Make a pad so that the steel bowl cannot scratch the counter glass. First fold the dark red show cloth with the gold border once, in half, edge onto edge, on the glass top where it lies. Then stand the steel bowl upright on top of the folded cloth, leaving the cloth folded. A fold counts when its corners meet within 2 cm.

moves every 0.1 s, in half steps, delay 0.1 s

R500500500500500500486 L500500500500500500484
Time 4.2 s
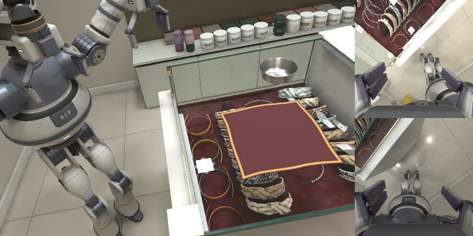C542 R423581378500600500440500420120e368543343 L474581432500600500440500420120e456550491

R526510500502494494500 L520508487500492500500
R565524502501482487473 L552522464500482500467
R594536501501474479500 L577534447500474500500
R604540501501472477466 L585536443500470500460
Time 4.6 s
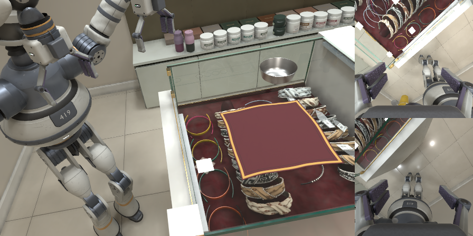C542 R434585378507600501449505414093e374545344 L483584426499600500449500414105e459550484

R602538501502472475500e549532498 L582534446499470497466
R602538501502474475485e548538495 L580534447499470497474
R603538502505474474500 L584536444499470497500
R604540501503472473484 L585538443499470497477e526532412
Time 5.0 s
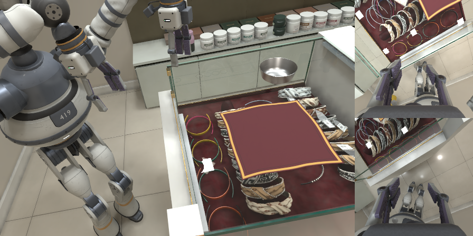C542 R452592378521598505465512407065e381551344 L497590416499600501466500406053e462551473

R602540501502472475500 L584536444498470496500
R602538501502472475485 L584536444498470496477
R604536501503472473500 L585536443491468487500
R603538500503474473485 L583540442483468475481
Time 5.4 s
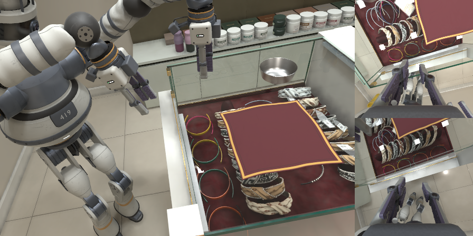C542 R473600378534593513486518403039e391559345 L514598405499600500487500401019e467560451

R602538501502474475500 L581538445479470470500
R602538504502474475500 L577540450479474470491
R579532499501480479500 L566546457482480476500
R540516497 L549552468486486484500
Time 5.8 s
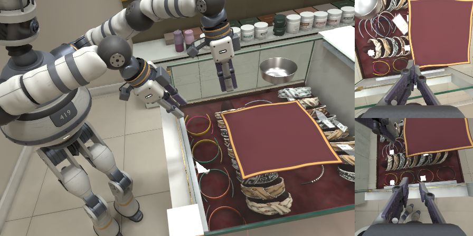C542 R494608378545587522508521403025e402570351 L530607394519598489506487401000e468567442

L533552478492492490500
L523554484494498494500
L518544488
hold
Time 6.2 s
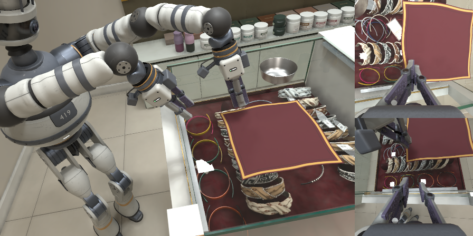C542 R496609378547585523510520403025e404573352 L536619389525596484509482402000e471573441

hold
hold
hold
L500504500
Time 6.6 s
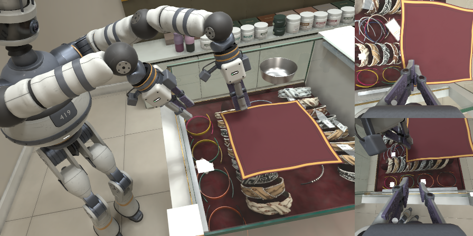C542 R496609378548585523510520403025e404573352 L537619389525595484509481402000e471573441

L498512499502500501500
L497516498
L497516498
L500510500
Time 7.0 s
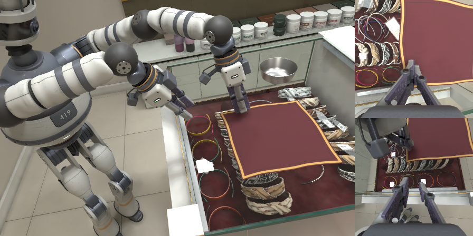C542 R496609378548585523510520403025e404573352 L536622389525596485509482402000e471574442

L500504500
L500504500
L500506500
L497506505
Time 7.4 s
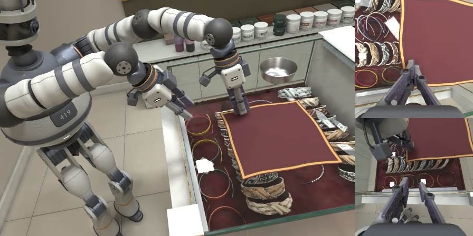C542 R496609378548585523510520403025e404573352 L536623389525596485509482402000e471574442

L484504521
L472506536
L467506548
L466504549
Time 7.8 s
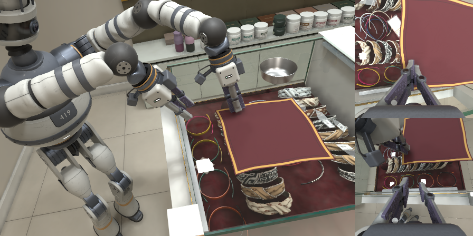C542 R496609378548585523510520403025e404573352 L532623395526595484509482402000e472567454

L465504547
L465504547
L466504549
L466504549
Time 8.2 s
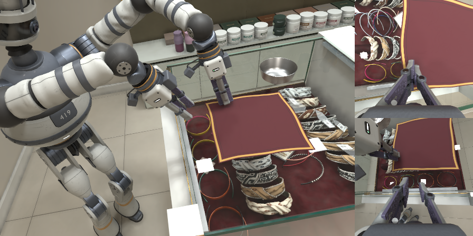C542 R496609378547585523510521403025e404573352 L525623403525595484509481402000e470562464

L467502548
L467502548
L466502549
L466502549
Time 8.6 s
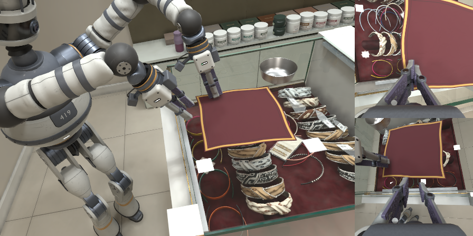C542 R496609378548585523510521403025e404573352 L517623414525595484509481402000e466558480

L466504549
L467504548
L467504548
L469504544
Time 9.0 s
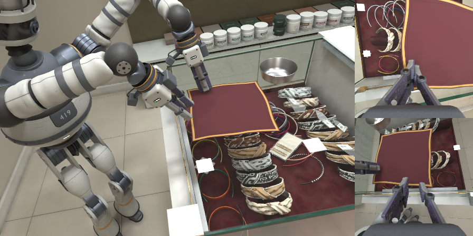C542 R496609378548585523510521403025e404573352 L510623424525595484509481402000e462557491

L482504529
hold
hold
hold
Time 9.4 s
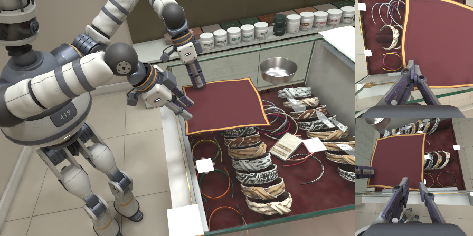C542 R496609378548585523510520403025e404573352 L507623427525596484509482402000e461557495

L503498502
L506478502503500502500e509512501
L515456503503500502510e516518498
L537452505506502509509e526520479
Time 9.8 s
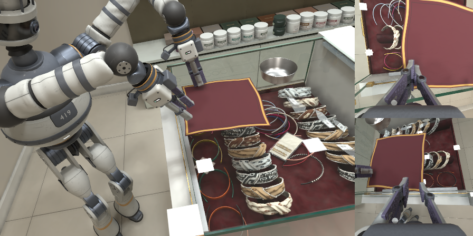C542 R496609378548585523510520403025e404573352 L509619428523596486509483402000e462559495

L563464510512504515516e531512449
L582486510515504521500e540512416
L589498510516506523523e543522397
L583506511514506519500e539530392
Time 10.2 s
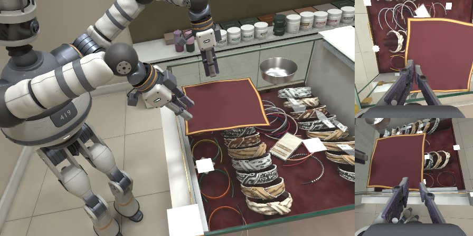C542 R496609378548585523510520403025e404573352 L523614430509599494507493401008e469562480

L572516511514504516512
L558526506508502510500
L543532504505502503500
R499500502 L526530505
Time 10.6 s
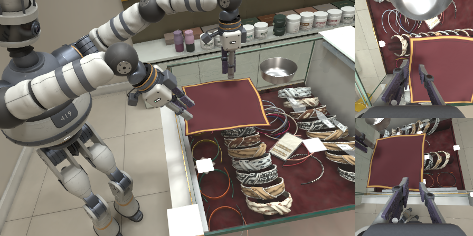C542 R496609378548585523510520403025e404573352 L535618431500600499506499400023e475570464

L513516501
hold
hold
hold
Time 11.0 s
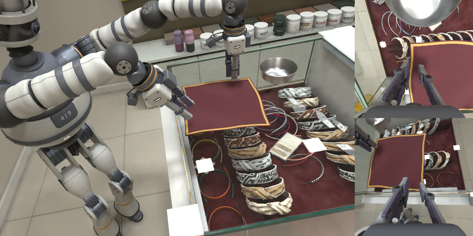C542 R496609378548585523510520403025e404573352 L537621432500600501505501400020e476574460

hold
hold
L500504500
L499518497499502502500
L499530497
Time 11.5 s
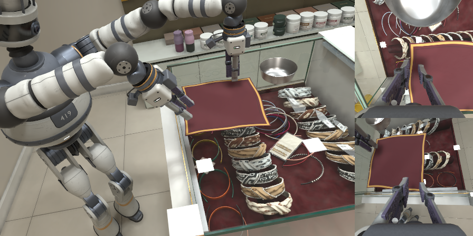C542 R496609378548585523510520403025e404573352 L537622432500600500505500400020e476574460

L499526497
L499512497500500500490
L500512493
L502510489500500500490
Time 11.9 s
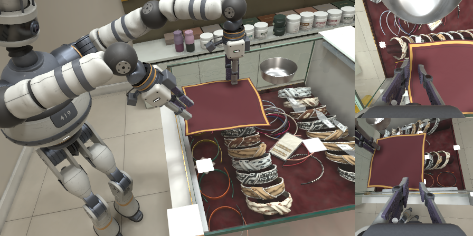C542 R496609378548585523510520403025e404573352 L536624431500600500505500400020e476574460

L501508487
L503506488
L503504492499500502495
L502504497499500502495
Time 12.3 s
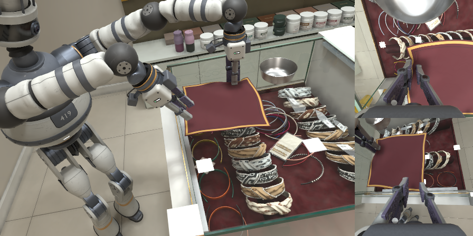C542 R496609378548585523510520403025e404574352 L537624429500600500505500400006e476575459

hold
hold
hold
R509522501498500503500
R515542503496500507500 L501500498
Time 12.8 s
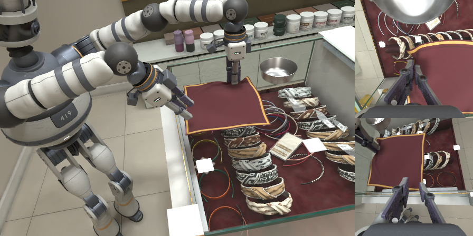C542 R496609378548585523510520403025e404573352 L537624429500600500505500400002e477576458

R518554505496500509500 L501498498
R517550504496502509500 L499492497501502498500
R512540503 L497478486508502491500
R505526503 L498462473515500484500
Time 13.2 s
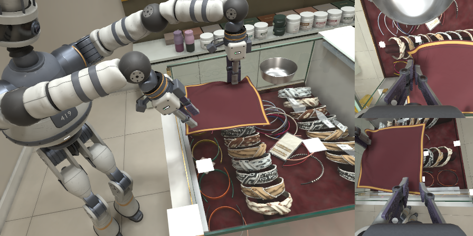C542 R500620379542589520509519402025e410580360 L537623429501600501504501400002e476574457

R501518498 L497450460519500479500
R499514497 L496444455517502478500
R500508500 L497442453516506475500
L499440450513506473500
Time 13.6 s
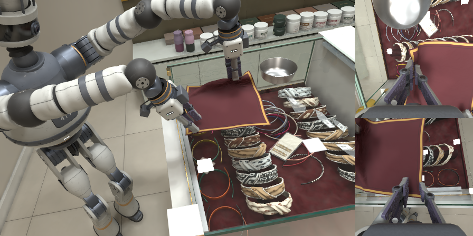C542 R500623379542589520508518402025e410581359 L536614422514598512504511401002e472569451

R500504500499500502500 L498442444511508472500
L497446441510510473500
L499466435506510475500
L501490429501508479500
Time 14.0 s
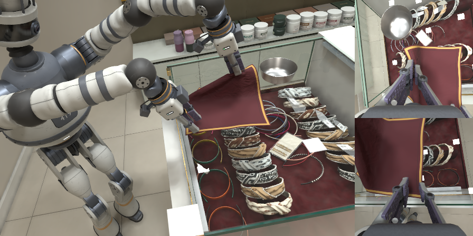C542 R500623379542589519508518402025e410581360 L535601409536592519501520402002e465563440

L502518430495508485500
L504534436492506490500
L504542438490506493500
L504544438489506495500
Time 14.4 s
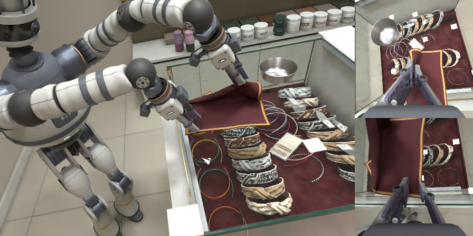C542 R500623379542589519508517402025e410581360 L536605395545588515498517402002e463566434

L502544437487506494500
L502540442488506492500
L502526463492504495500
L501510487
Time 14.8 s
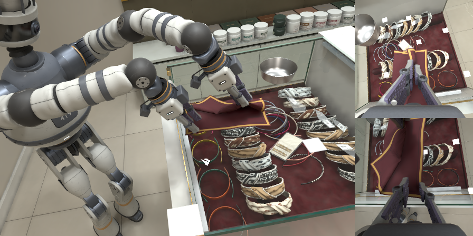C542 R500623379542589519508517402025e410581360 L536613383549587506495510401002e463570430

hold
hold
hold
L501514487500504500500
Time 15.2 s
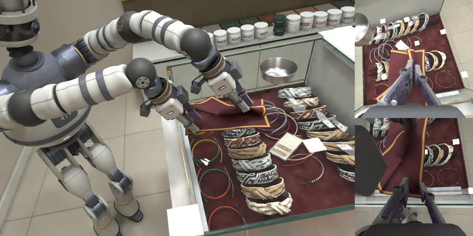C542 R500623379542589519508517402025e410581360 L536614382550587505495509401002e463570430

L501526472500506500500
L501536465498508499500
L502532468497508498513
L502520478497506498500
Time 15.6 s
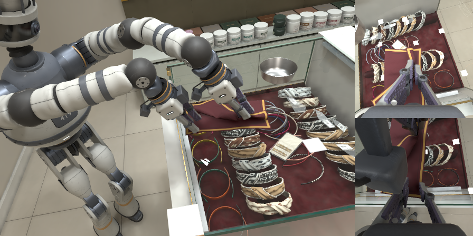C542 R500623379542589519508518402025e410581360 L536618378550587503491509401002e463574427

L501508487
L501500491e497516491
L500500493e496518488
hold
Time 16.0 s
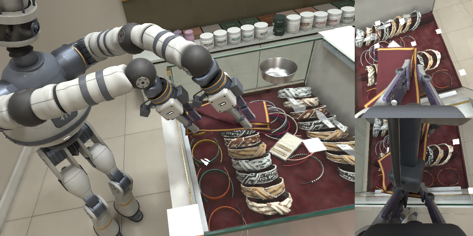C542 R500623379542589519508517402025e410581360 L536621374551586501489507401015e463577425

L499506497
hold
hold
hold
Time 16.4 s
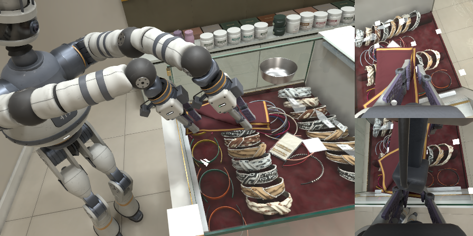C542 R500623379542589519508517402025e410581360 L536621374551586501489507401015e462579423

R477478499e482484462 L502498494498502496500
R452452493 L500498486494504491500
R432440473 L497494479491504492500
R419448455 L495488478492504495504
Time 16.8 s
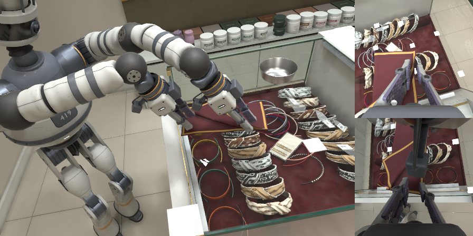C542 R492615377542589519508517402025e403574350 L536620371554584497487504401015e463575426

R415460440 L499470480493504496500
R412466429e422478414 L495448490495504497511
R412468426e421488423 L480448530501500513500
R412468426e419494431 L465468573507494533513
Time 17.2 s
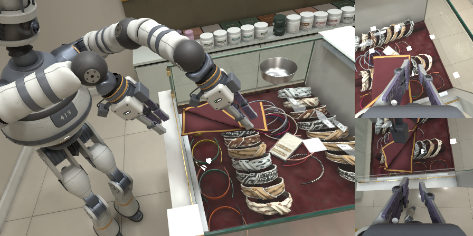C542 R475608364543588519508517402025e387569332 L534612371553584494485502401026e461571427

R414468427 L459484600510494547500
R414472427 L455494607511498553505
R414468427 L456494609509502553500
R414468427 L455496607506504554500
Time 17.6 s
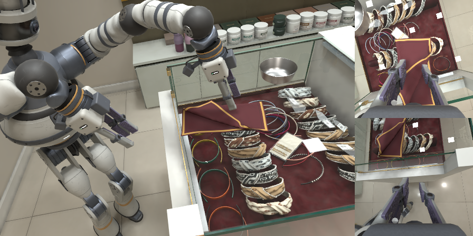C542 R459603351543588519508517402025e374567323 L527609389527596500487503401037e464567435

R414468427e422510466 L461512594503506543500
R414470427 L466526578500506529500
R412468426 L468540560499502516500e520488591
R417470432 L473544545500500507503e513496575
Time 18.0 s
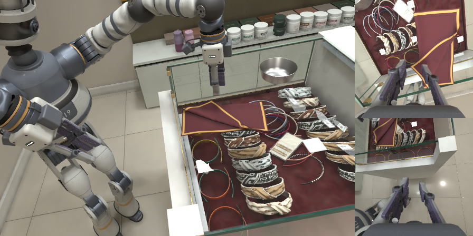C542 R439595334542588519508518402025e353569315 L519613408502600500483500402037e470563455

R447482454 L484532525
R479488481
R497502498501500503500
hold
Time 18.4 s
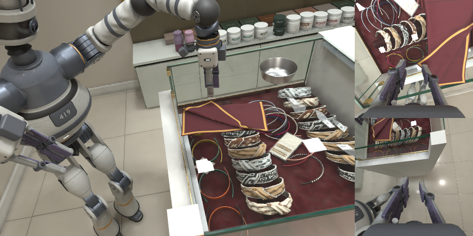C542 R433593328542589520508518402025e347570314 L517617411501600500482500402040e471563461

R500498500
L499500502
hold
hold
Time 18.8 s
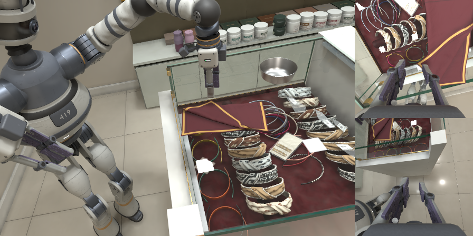C542 R433593328542589520508518402025e347570314 L517617411501600500482500402040e471563461

hold
hold
L519498479493500488485
L537498457486500477471
L545496446485500471500
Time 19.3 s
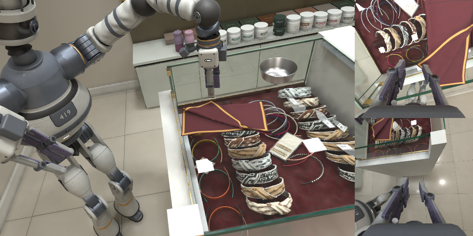C542 R433593329542589520508518402025e347570314 L519617408506600497482498402040e471563460

L545498446485500471466
L544504447486500474500
L540514452489500481495
L535522461493500488500
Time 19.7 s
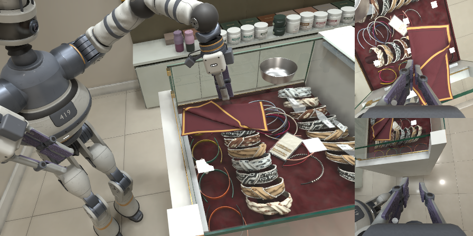C542 R433593328542589520508518402025e347570314 L527617399522597489482493402002e470563457

L528524468
L517516480
hold
hold
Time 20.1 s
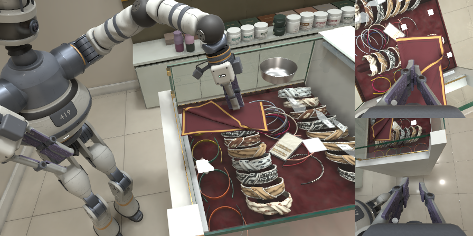C542 R433593328542589520508518402025e347570314 L533621392526596486481491402000e471568450

hold
hold
L500504500
L500508500501500498500
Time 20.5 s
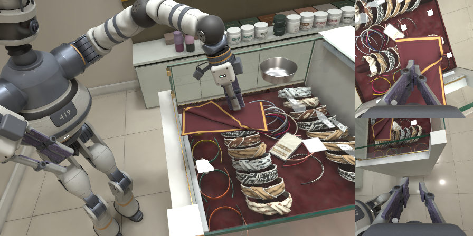C542 R433593328542589520508518402025e347570314 L533621392526595486481491402000e471568450

L500510500
L500508500
L509506504
L527506510
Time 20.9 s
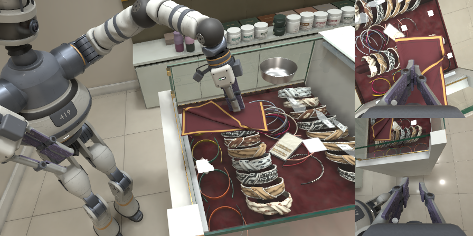C542 R433593328542589520508518402025e347570314 L533623392527595486481491402000e471568450

L538508515
L542508515
L536508511
hold
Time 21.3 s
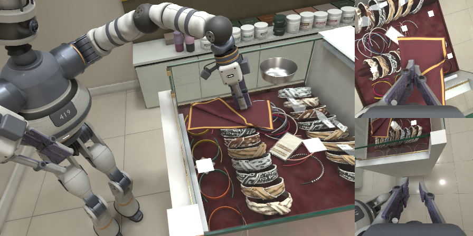C542 R432593328542589520508518402025e347570314 L540623395527595486481491402000e473574445

hold
hold
L493486507500502500510
L483466515502502504514
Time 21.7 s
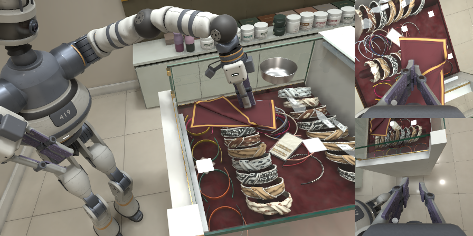C542 R432593328542589520508518402025e347570314 L541623396527595486481491402000e473574446

L468460527507506512500
L454474535513512520520
L448494540518514528500
L449504538518512528500
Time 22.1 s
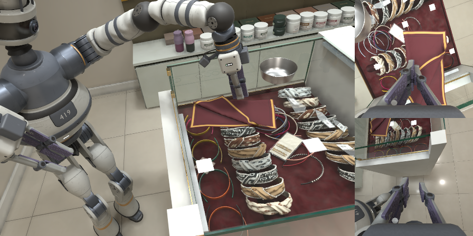C542 R432593328542589520508518402025e347570314 L535617401519598490477494403000e472570448

L452518533514508523500
L461524527510504518500
L477518516507500512500
hold
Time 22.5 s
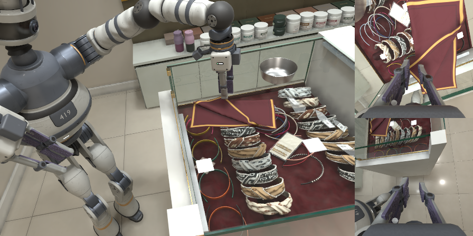C542 R432593329542589520508518402025e347570314 L526619408503600498472499404020e472569451

hold
L499502502
hold
hold
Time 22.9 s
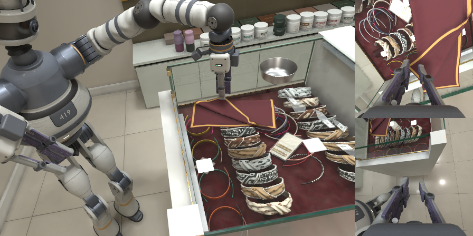C542 R433593328542589520508518402025e347570314 L525620408501600500472500404020e472569451

L497508501
L493524500499498502500
L492530502
L496522502
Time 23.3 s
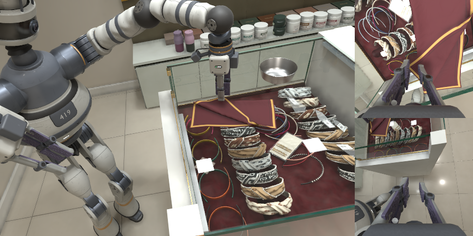C542 R433593328542589520508518402025e347570314 L524622408500600500473500404020e473569452

L497512498502500501490
L497510493
L498510489502500501490
L498508489
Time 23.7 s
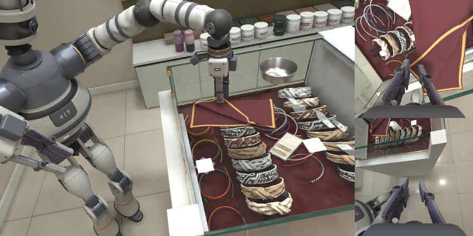C542 R432593328542589520508518402025e347570314 L523624408500600499473500404019e473569452

L498506492502500501492
L499504494502500501495
L499504497500500500500
hold
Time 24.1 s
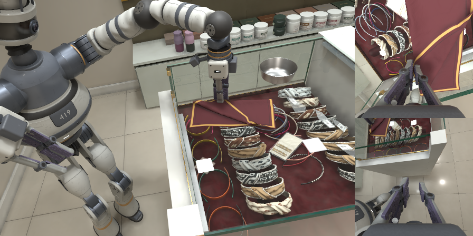C542 R433593328542589520508518402025e347570314 L523624406500600500473500404002e472570451

hold
hold
L494484491508512495500
L488466482516524489500
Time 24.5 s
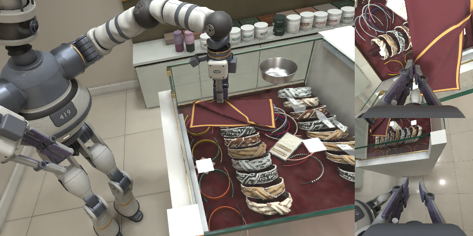C542 R433593328542589520508518402025e347570314 L523624406500600500473500404002e472569450

L480454475521530485500
L479458474520530487500
L477460473520532487500
L476464470520532487500
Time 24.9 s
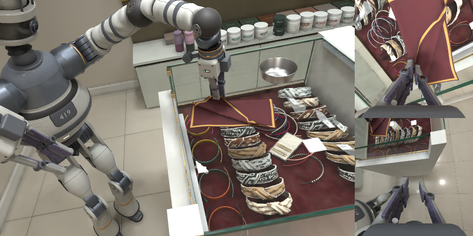C542 R432593328542589520508518402025e347570314 L519616402510599511456515411002e468565445

L471472467520530487500
L469482463520530487500
L463500457520530487500
L461514453520530487500
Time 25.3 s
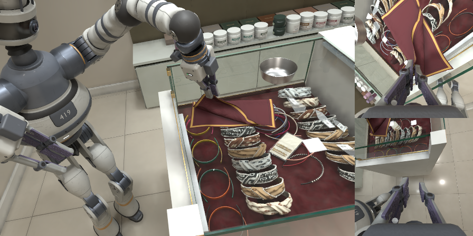C542 R433593328542589520508518402025e347570314 L514610396523595522440532426002e462560438

L459530450519528489500e480504465
L462536452516526489500
L475528469509516494500
L490510489
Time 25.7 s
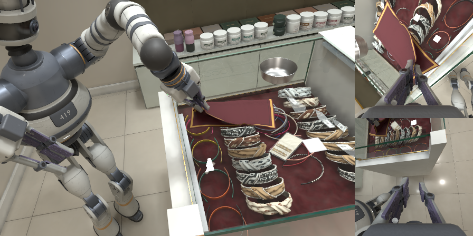C542 R433593328541589520508518402025e347570314 L505616385538588529430548447002e456560430

hold
hold
hold
hold
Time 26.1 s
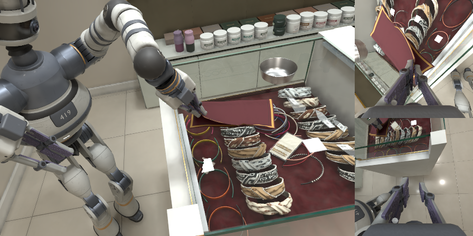C542 R433593328542589520508518402025e347570314 L504616384538588529430548447002e456560430

L493510493
L485522486502500501500
L481530481
L483526482500500500513
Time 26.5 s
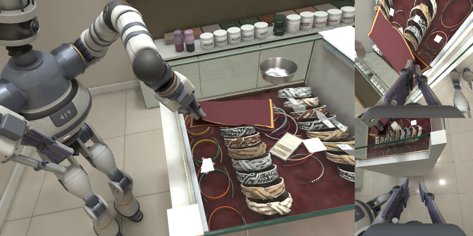C542 R433593328542589520508518402025e347570314 L502619382538588529430548447002e455562427

L489516488
hold
hold
hold
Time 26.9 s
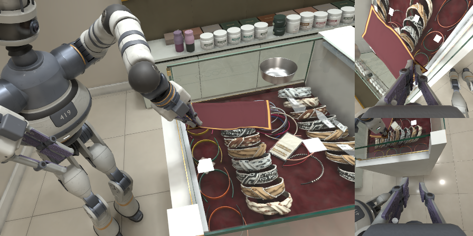C542 R433593328542589520508518402025e347570314 L500622380538588529430548447002e455562426

hold
L499500502499500502500
L493498503492500512500
L487498501483500522500
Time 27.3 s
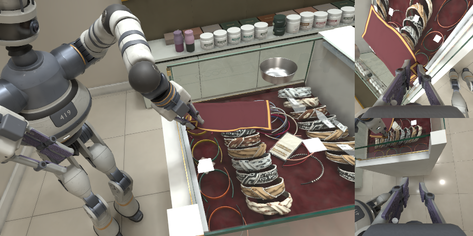C542 R433593328542589520508518402025e347570314 L500622380537589528429546447015e456562428

L484496502476500530500
L483496504478500531500
L486498500478500531500
L488502497478500531500
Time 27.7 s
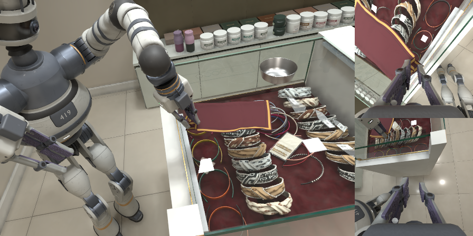C542 R433593328542589520508518402025e347570314 L497621381521597516423526442015e460561434

L489506495476500530500
L492508495479498529500
L495510497486498517500
L498512499495500508500
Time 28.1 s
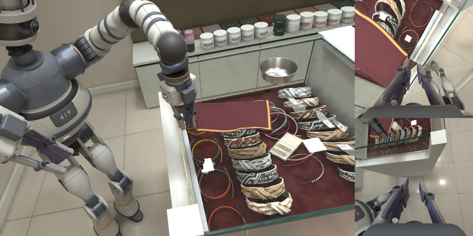C542 R433593329542589520508518402025e347570314 L495622380500600500420500440015e465564440

hold
L500504500500500500500
hold
L500502500
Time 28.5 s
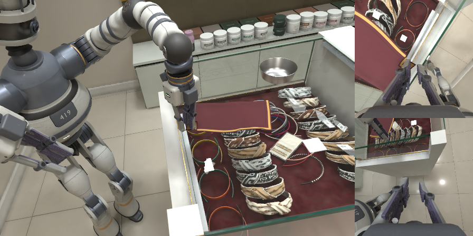C542 R433593328542589520508518402025e347570314 L495623380496600498420496440015e466565441

hold
L500486500500500500504
L498458499e493492496
L509436508502504497509e488488500
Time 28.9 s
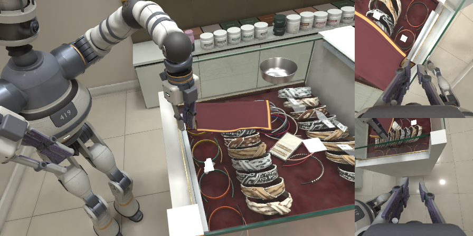C542 R433593328542589520508518402025e347570314 L495620380496600497420496440015e466564441

L530432527503512492500
L552440545503516488514
L567450558504520486500
L575462565505522484500
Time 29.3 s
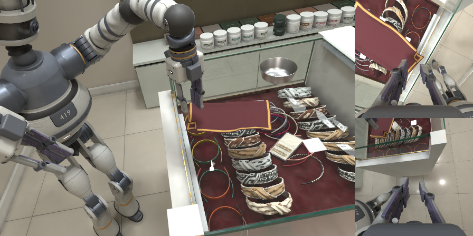C542 R433593328542589520508518402025e347570314 L502608386502600499415501447029e465561443

L580476568505522484500
L583486570504524483504
L585492571505524482500
L585494571505524482500
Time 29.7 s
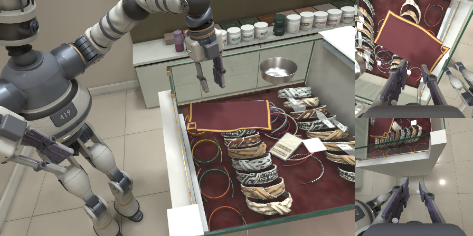C542 R433593328542589520508518402025e347570314 L521603402515599500408514464033e467561450

L583496570505524482500
L583496570505524482504e520516532
L583496570505524482500
L583498570505524482500
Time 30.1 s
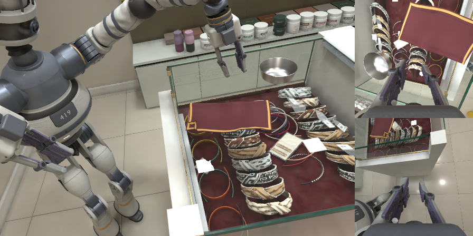C542 R433593328542589520508518402025e347570314 L538602417526597499405525481037e471564456

L583496570505524482500
L574508559504520483503
L556526543503514488500
L534530524503508492500
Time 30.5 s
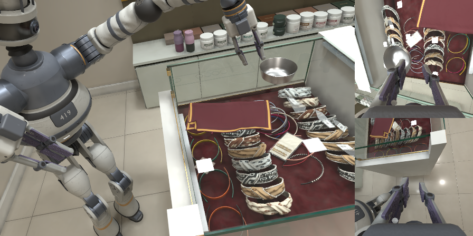C542 R433593328542589520508518402025e347570314 L551603428535594497406534494040e473567459

L515518510
hold
hold
L500500500
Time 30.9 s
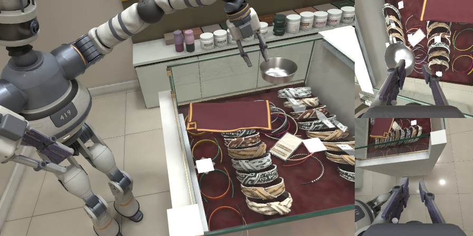C542 R433593328542589520508518402025e347570314 L554606430537593497407537496040e474569461

hold
hold
L472500473497488508490
L445502445496476517479
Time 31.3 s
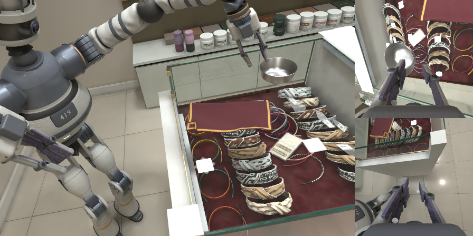C542 R433593329542589520508518402025e347570314 L552606429535594497407535493040e474569460

L432500432497470519500
L430504431497468519474
L429510433494468520500
L429518430494468520496
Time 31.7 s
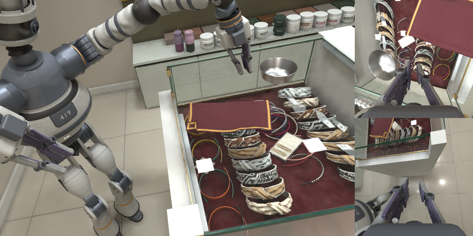C542 R433593328542589520508518402025e347570314 L538607415523597501407522472012e471567452

L430524428496470521500
L430532428496470521500e496516459
L430534428494470520500e498516466
L431534429495470518493
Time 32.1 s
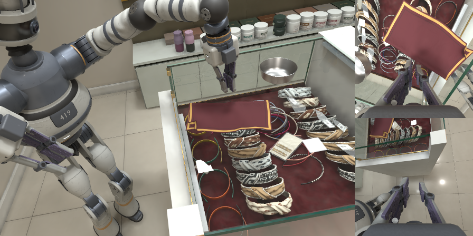C542 R433593328542589520508518402025e347570314 L524613400509600501413509451007e470569444

L434532433496476517500
L438530441497482512500
L443526451497490508500
L448522459
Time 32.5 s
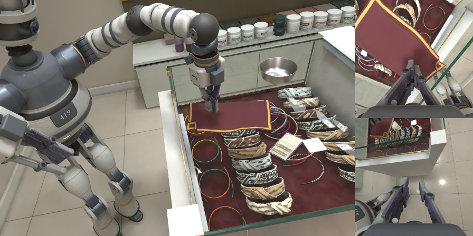C542 R433593328542589520508518402025e347570314 L512619389501600501420501440000e468570439

L457512467
L465504473
L472500477
L474502481
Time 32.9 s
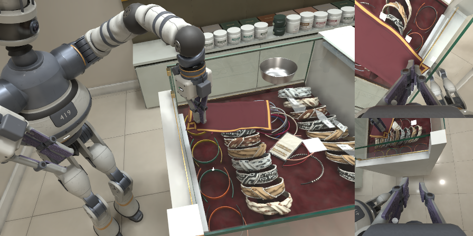C542 R433593328542589520508518402025e347570314 L503621382500600500420500440000e466567438

L478504483
L483506486
L491504492e504508500
Le505506503
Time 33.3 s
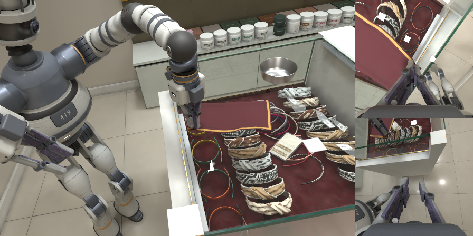C542 R433593328542589520508518402025e347570314 L499622379500600500420500440000e466567437

hold
hold
hold
hold
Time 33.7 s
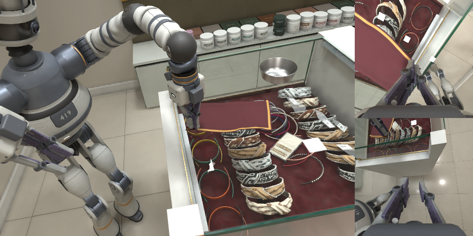C542 R433593328542589520508518402025e347570314 L499622379500600500420500440000e466567438

hold
L500508500
L499518502
L499522502500498500500
L502516501
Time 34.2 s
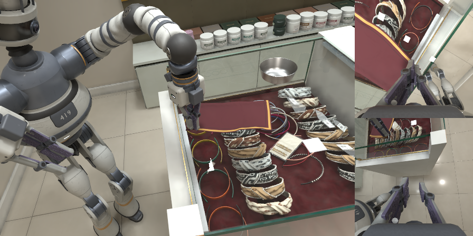C542 R433593328542589520508518402025e347570314 L499624379500600500420500440000e467568438

L500514500
L500512500
L502510501
hold
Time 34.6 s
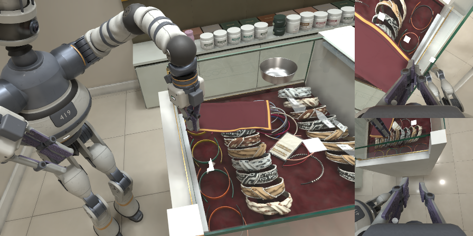C542 R432593328542589520508518402025e348570314 L499624379500600500421500439000e467568438

hold
hold
L507482507499502502510
L517456514499502502520
L538440527
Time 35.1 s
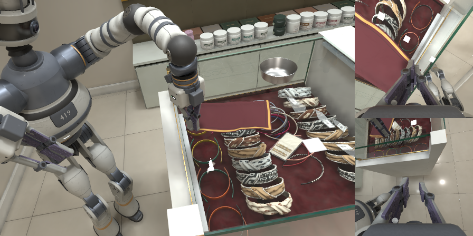C542 R433593328541589520508518402025e348570314 L500623379500600500420500440000e467568438

L545446537
L535470527
L514490511
L502500501
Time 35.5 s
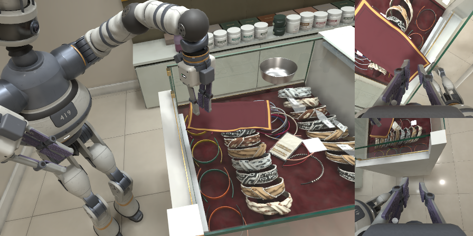C542 R433593329542589520508518402025e347570314 L507613385499600499420499440020e466567438

hold
hold
hold
hold
L531486530503512492504
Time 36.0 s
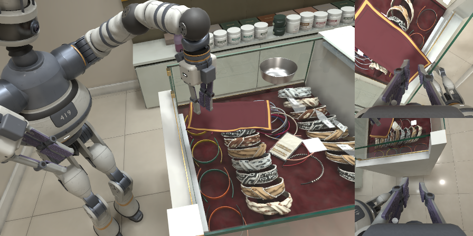C542 R433593328542589520508518402025e347570314 L508613385499600499420499440020e466567437

L564472560505524484508
L579464577505530482500
L580468578505530482513
L580470578506530480500
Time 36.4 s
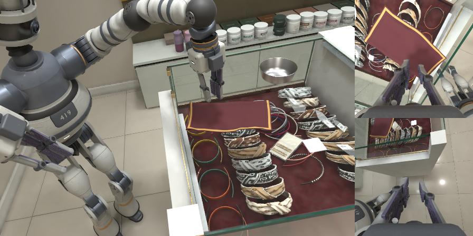C542 R433593329542589520508518402025e347570314 L520607397509600501412509454021e468565443

L580474578506530480509
L582484579506532480500
L584494580505534477503
L582500579505534477500
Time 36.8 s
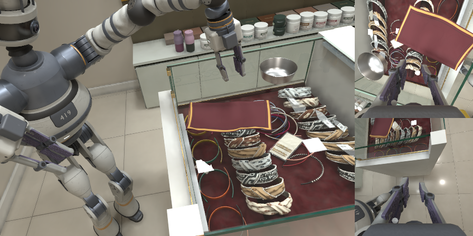C542 R433593328542589520508518402025e347570314 L536603413523597501406522475039e470565452

L579504577505532477500e521512556
L569514566504524483500
L556522553503516488500
L534520529
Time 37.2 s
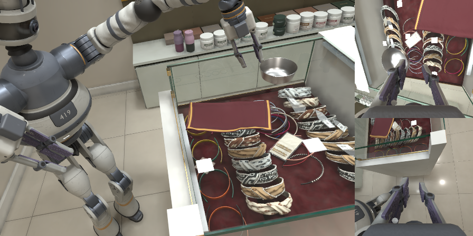C542 R433592329542589520508518402025e347570314 L550603426534594498406534493039e473567459

L513506509
hold
hold
hold
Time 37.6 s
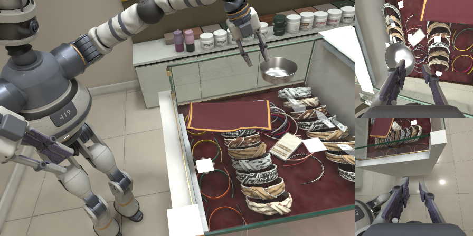C542 R433593328542589520508518402025e347570314 L554606430537593497407537496039e474569460

hold
L507516500
L513532499498500499497
L516542498
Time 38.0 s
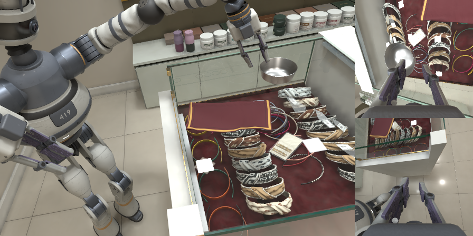C542 R433593328542589520508518402025e347570314 L555609430537593497407537496039e475571460

L514540500
L514540500
L516538498499502497500
L511524498
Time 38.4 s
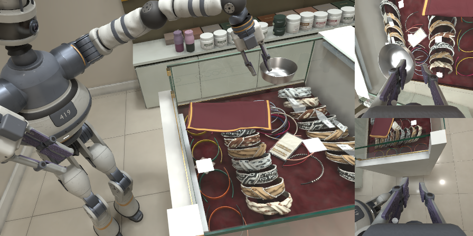C542 R433593328542589520508518402025e347570314 L558618430538593497407537496036e476575460

hold
hold
hold
hold
L500500500499498502464
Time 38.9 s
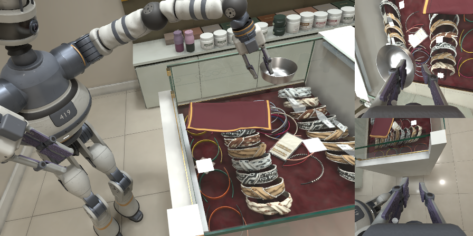C542 R433593328542589520508518402025e347570314 L559618430538592497408538497036e476575460

L500500500501498503500
L498502499501500503500
hold
hold
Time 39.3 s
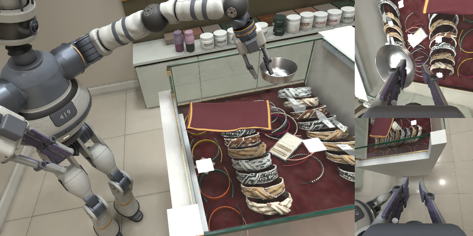C542 R433593328542589520508518402025e347570314 L559619430537593497407537496036e477576458

hold
hold
hold
hold
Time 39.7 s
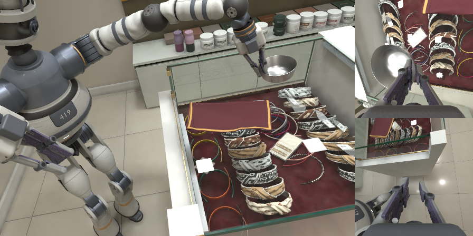C542 R433593328542589520508518402025e347570314 L559619430537593497407537496007e477576459

L495472497499500497500
L486446489499500494500
L468438472500500500500
L452452457503500507500
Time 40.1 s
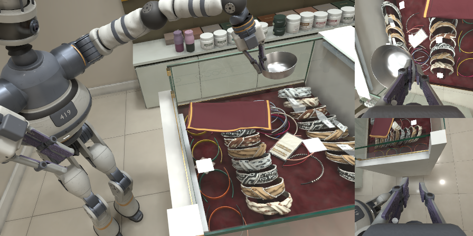C542 R433593328542589520508518402025e347570314 L558613429539592496408538496007e475573460

L439474439503500509500
L430490431502500511500
L422498428502498511500e486478489
L421500427501498510500e489482488
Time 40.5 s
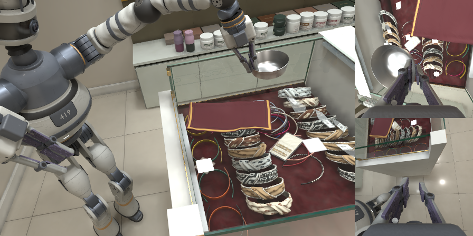C542 R433593328542589520508518402025e347570314 L544607416533594498406533496007e471565456

L422502426501500510500
L422498428501500510500
L422502428503500509500
L427506432502500508500
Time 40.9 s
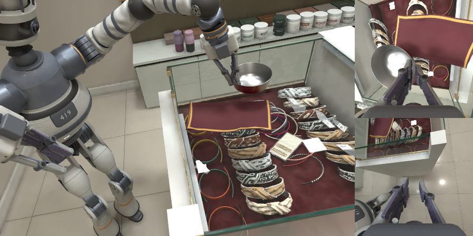C542 R433593328542589520508518402025e347570314 L530606403528596500404528496007e469563452

L438516441500500507500
L449528453
L462540466500500504500
L475542477
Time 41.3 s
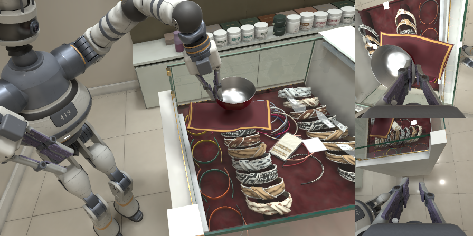C542 R433593328542589520508518402025e347570314 L516611390524597501403524496007e466561446

L487528487
hold
L500500500
hold
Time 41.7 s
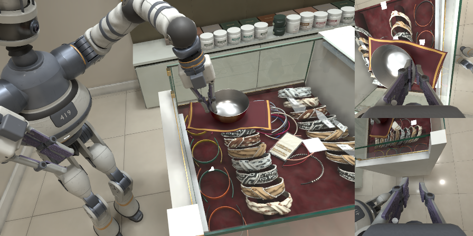C542 R433593328542589520508518402025e347570314 L513616388522597501403523496007e466562445

hold
hold
L499500502e504504505
L499504502
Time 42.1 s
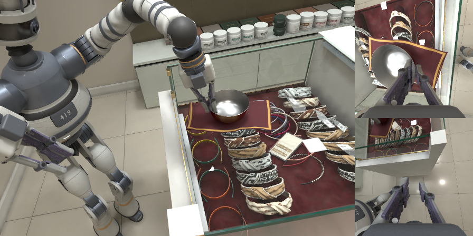C542 R433593328542589520508518402025e347570314 L513616388522597501403522496007e466562445

L498508499501502498500
L498512499
L500512500
L500510500
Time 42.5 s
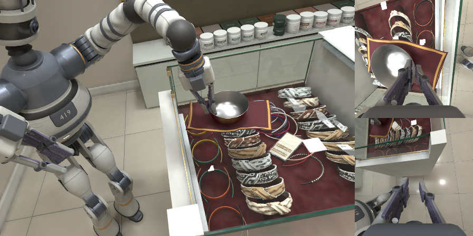C542 R433593328542589520508518402025e347570314 L513617388523597501403523497007e467562446

L500510500
L500500500
hold
hold
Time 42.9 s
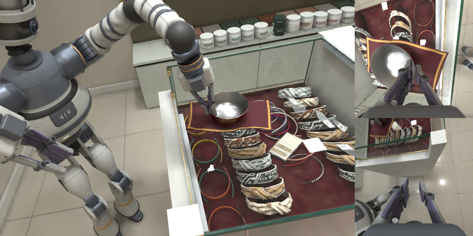C542 R433593328542589520508518402025e347570314 L513618388523597501403523497007e467562446

hold
hold
hold
L500500500500500500522
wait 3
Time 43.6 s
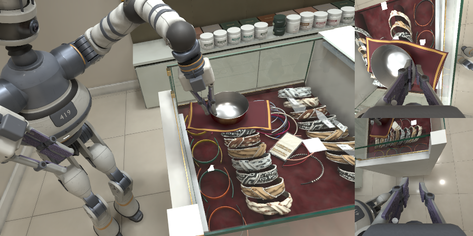C542 R433593328542589520508518402025e347570314 L513618388523597501403523497010e467562446

hold
hold
L497492501500500500489
L493468500
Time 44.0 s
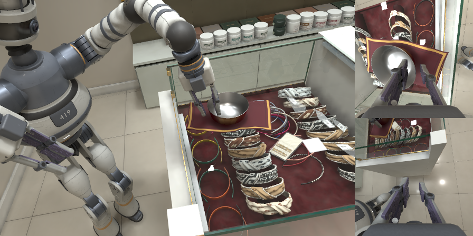C542 R433593328542589520508518402025e347570314 L513618388523597501403523497030e467562446

L484444502498500499504
L475428510498500496500
L464422522495500492524
L456416536491500487500
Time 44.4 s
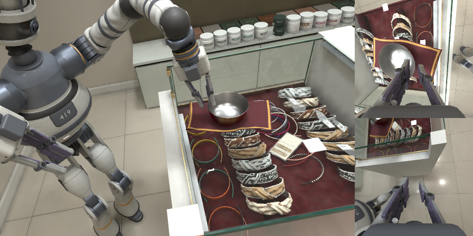C542 R433593328542589520508518402025e347570314 L510608388525597500403525497019e464558448

L449412546486500484531e472448591
L446414551486500484500
L452426545490500486500e474472576
L471456526e486488541
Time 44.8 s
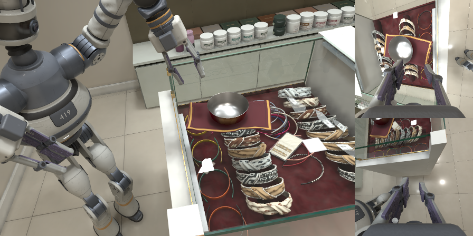C542 R433593328542589520508518402025e347570314 L500590397535593492406535494050e458547465

L492486509498498499500
hold
L501498498500500500500
hold
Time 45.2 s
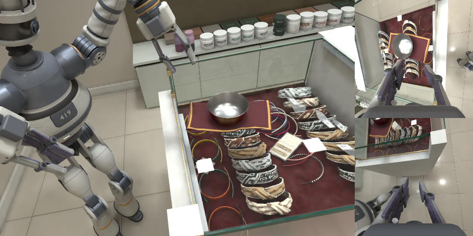C542 R433593328542589520508518402025e347570314 L497585400538592490408538493050e456545470

hold
hold
hold
hold
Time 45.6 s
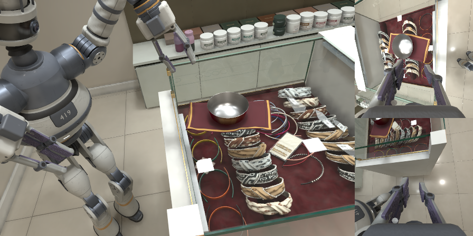C542 R433593328542589520508518402025e347570314 L497585400538592490408538493050e456545470

hold
hold
hold
hold
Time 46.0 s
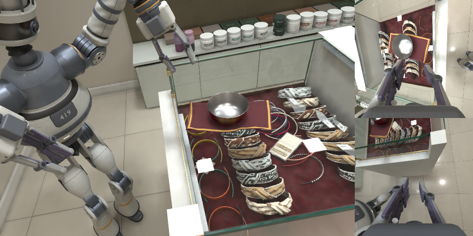C542 R433593328542589520508518402025e347570314 L496585400538592490408538493050e456545470

hold
hold
hold
hold
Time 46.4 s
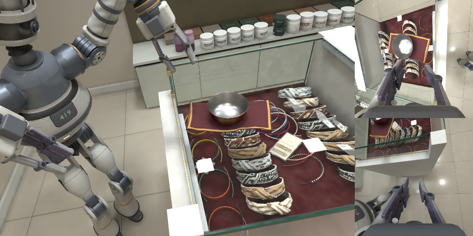C542 R433593328542589520508518402025e347570314 L496585400538592490408538493050e456545470

done
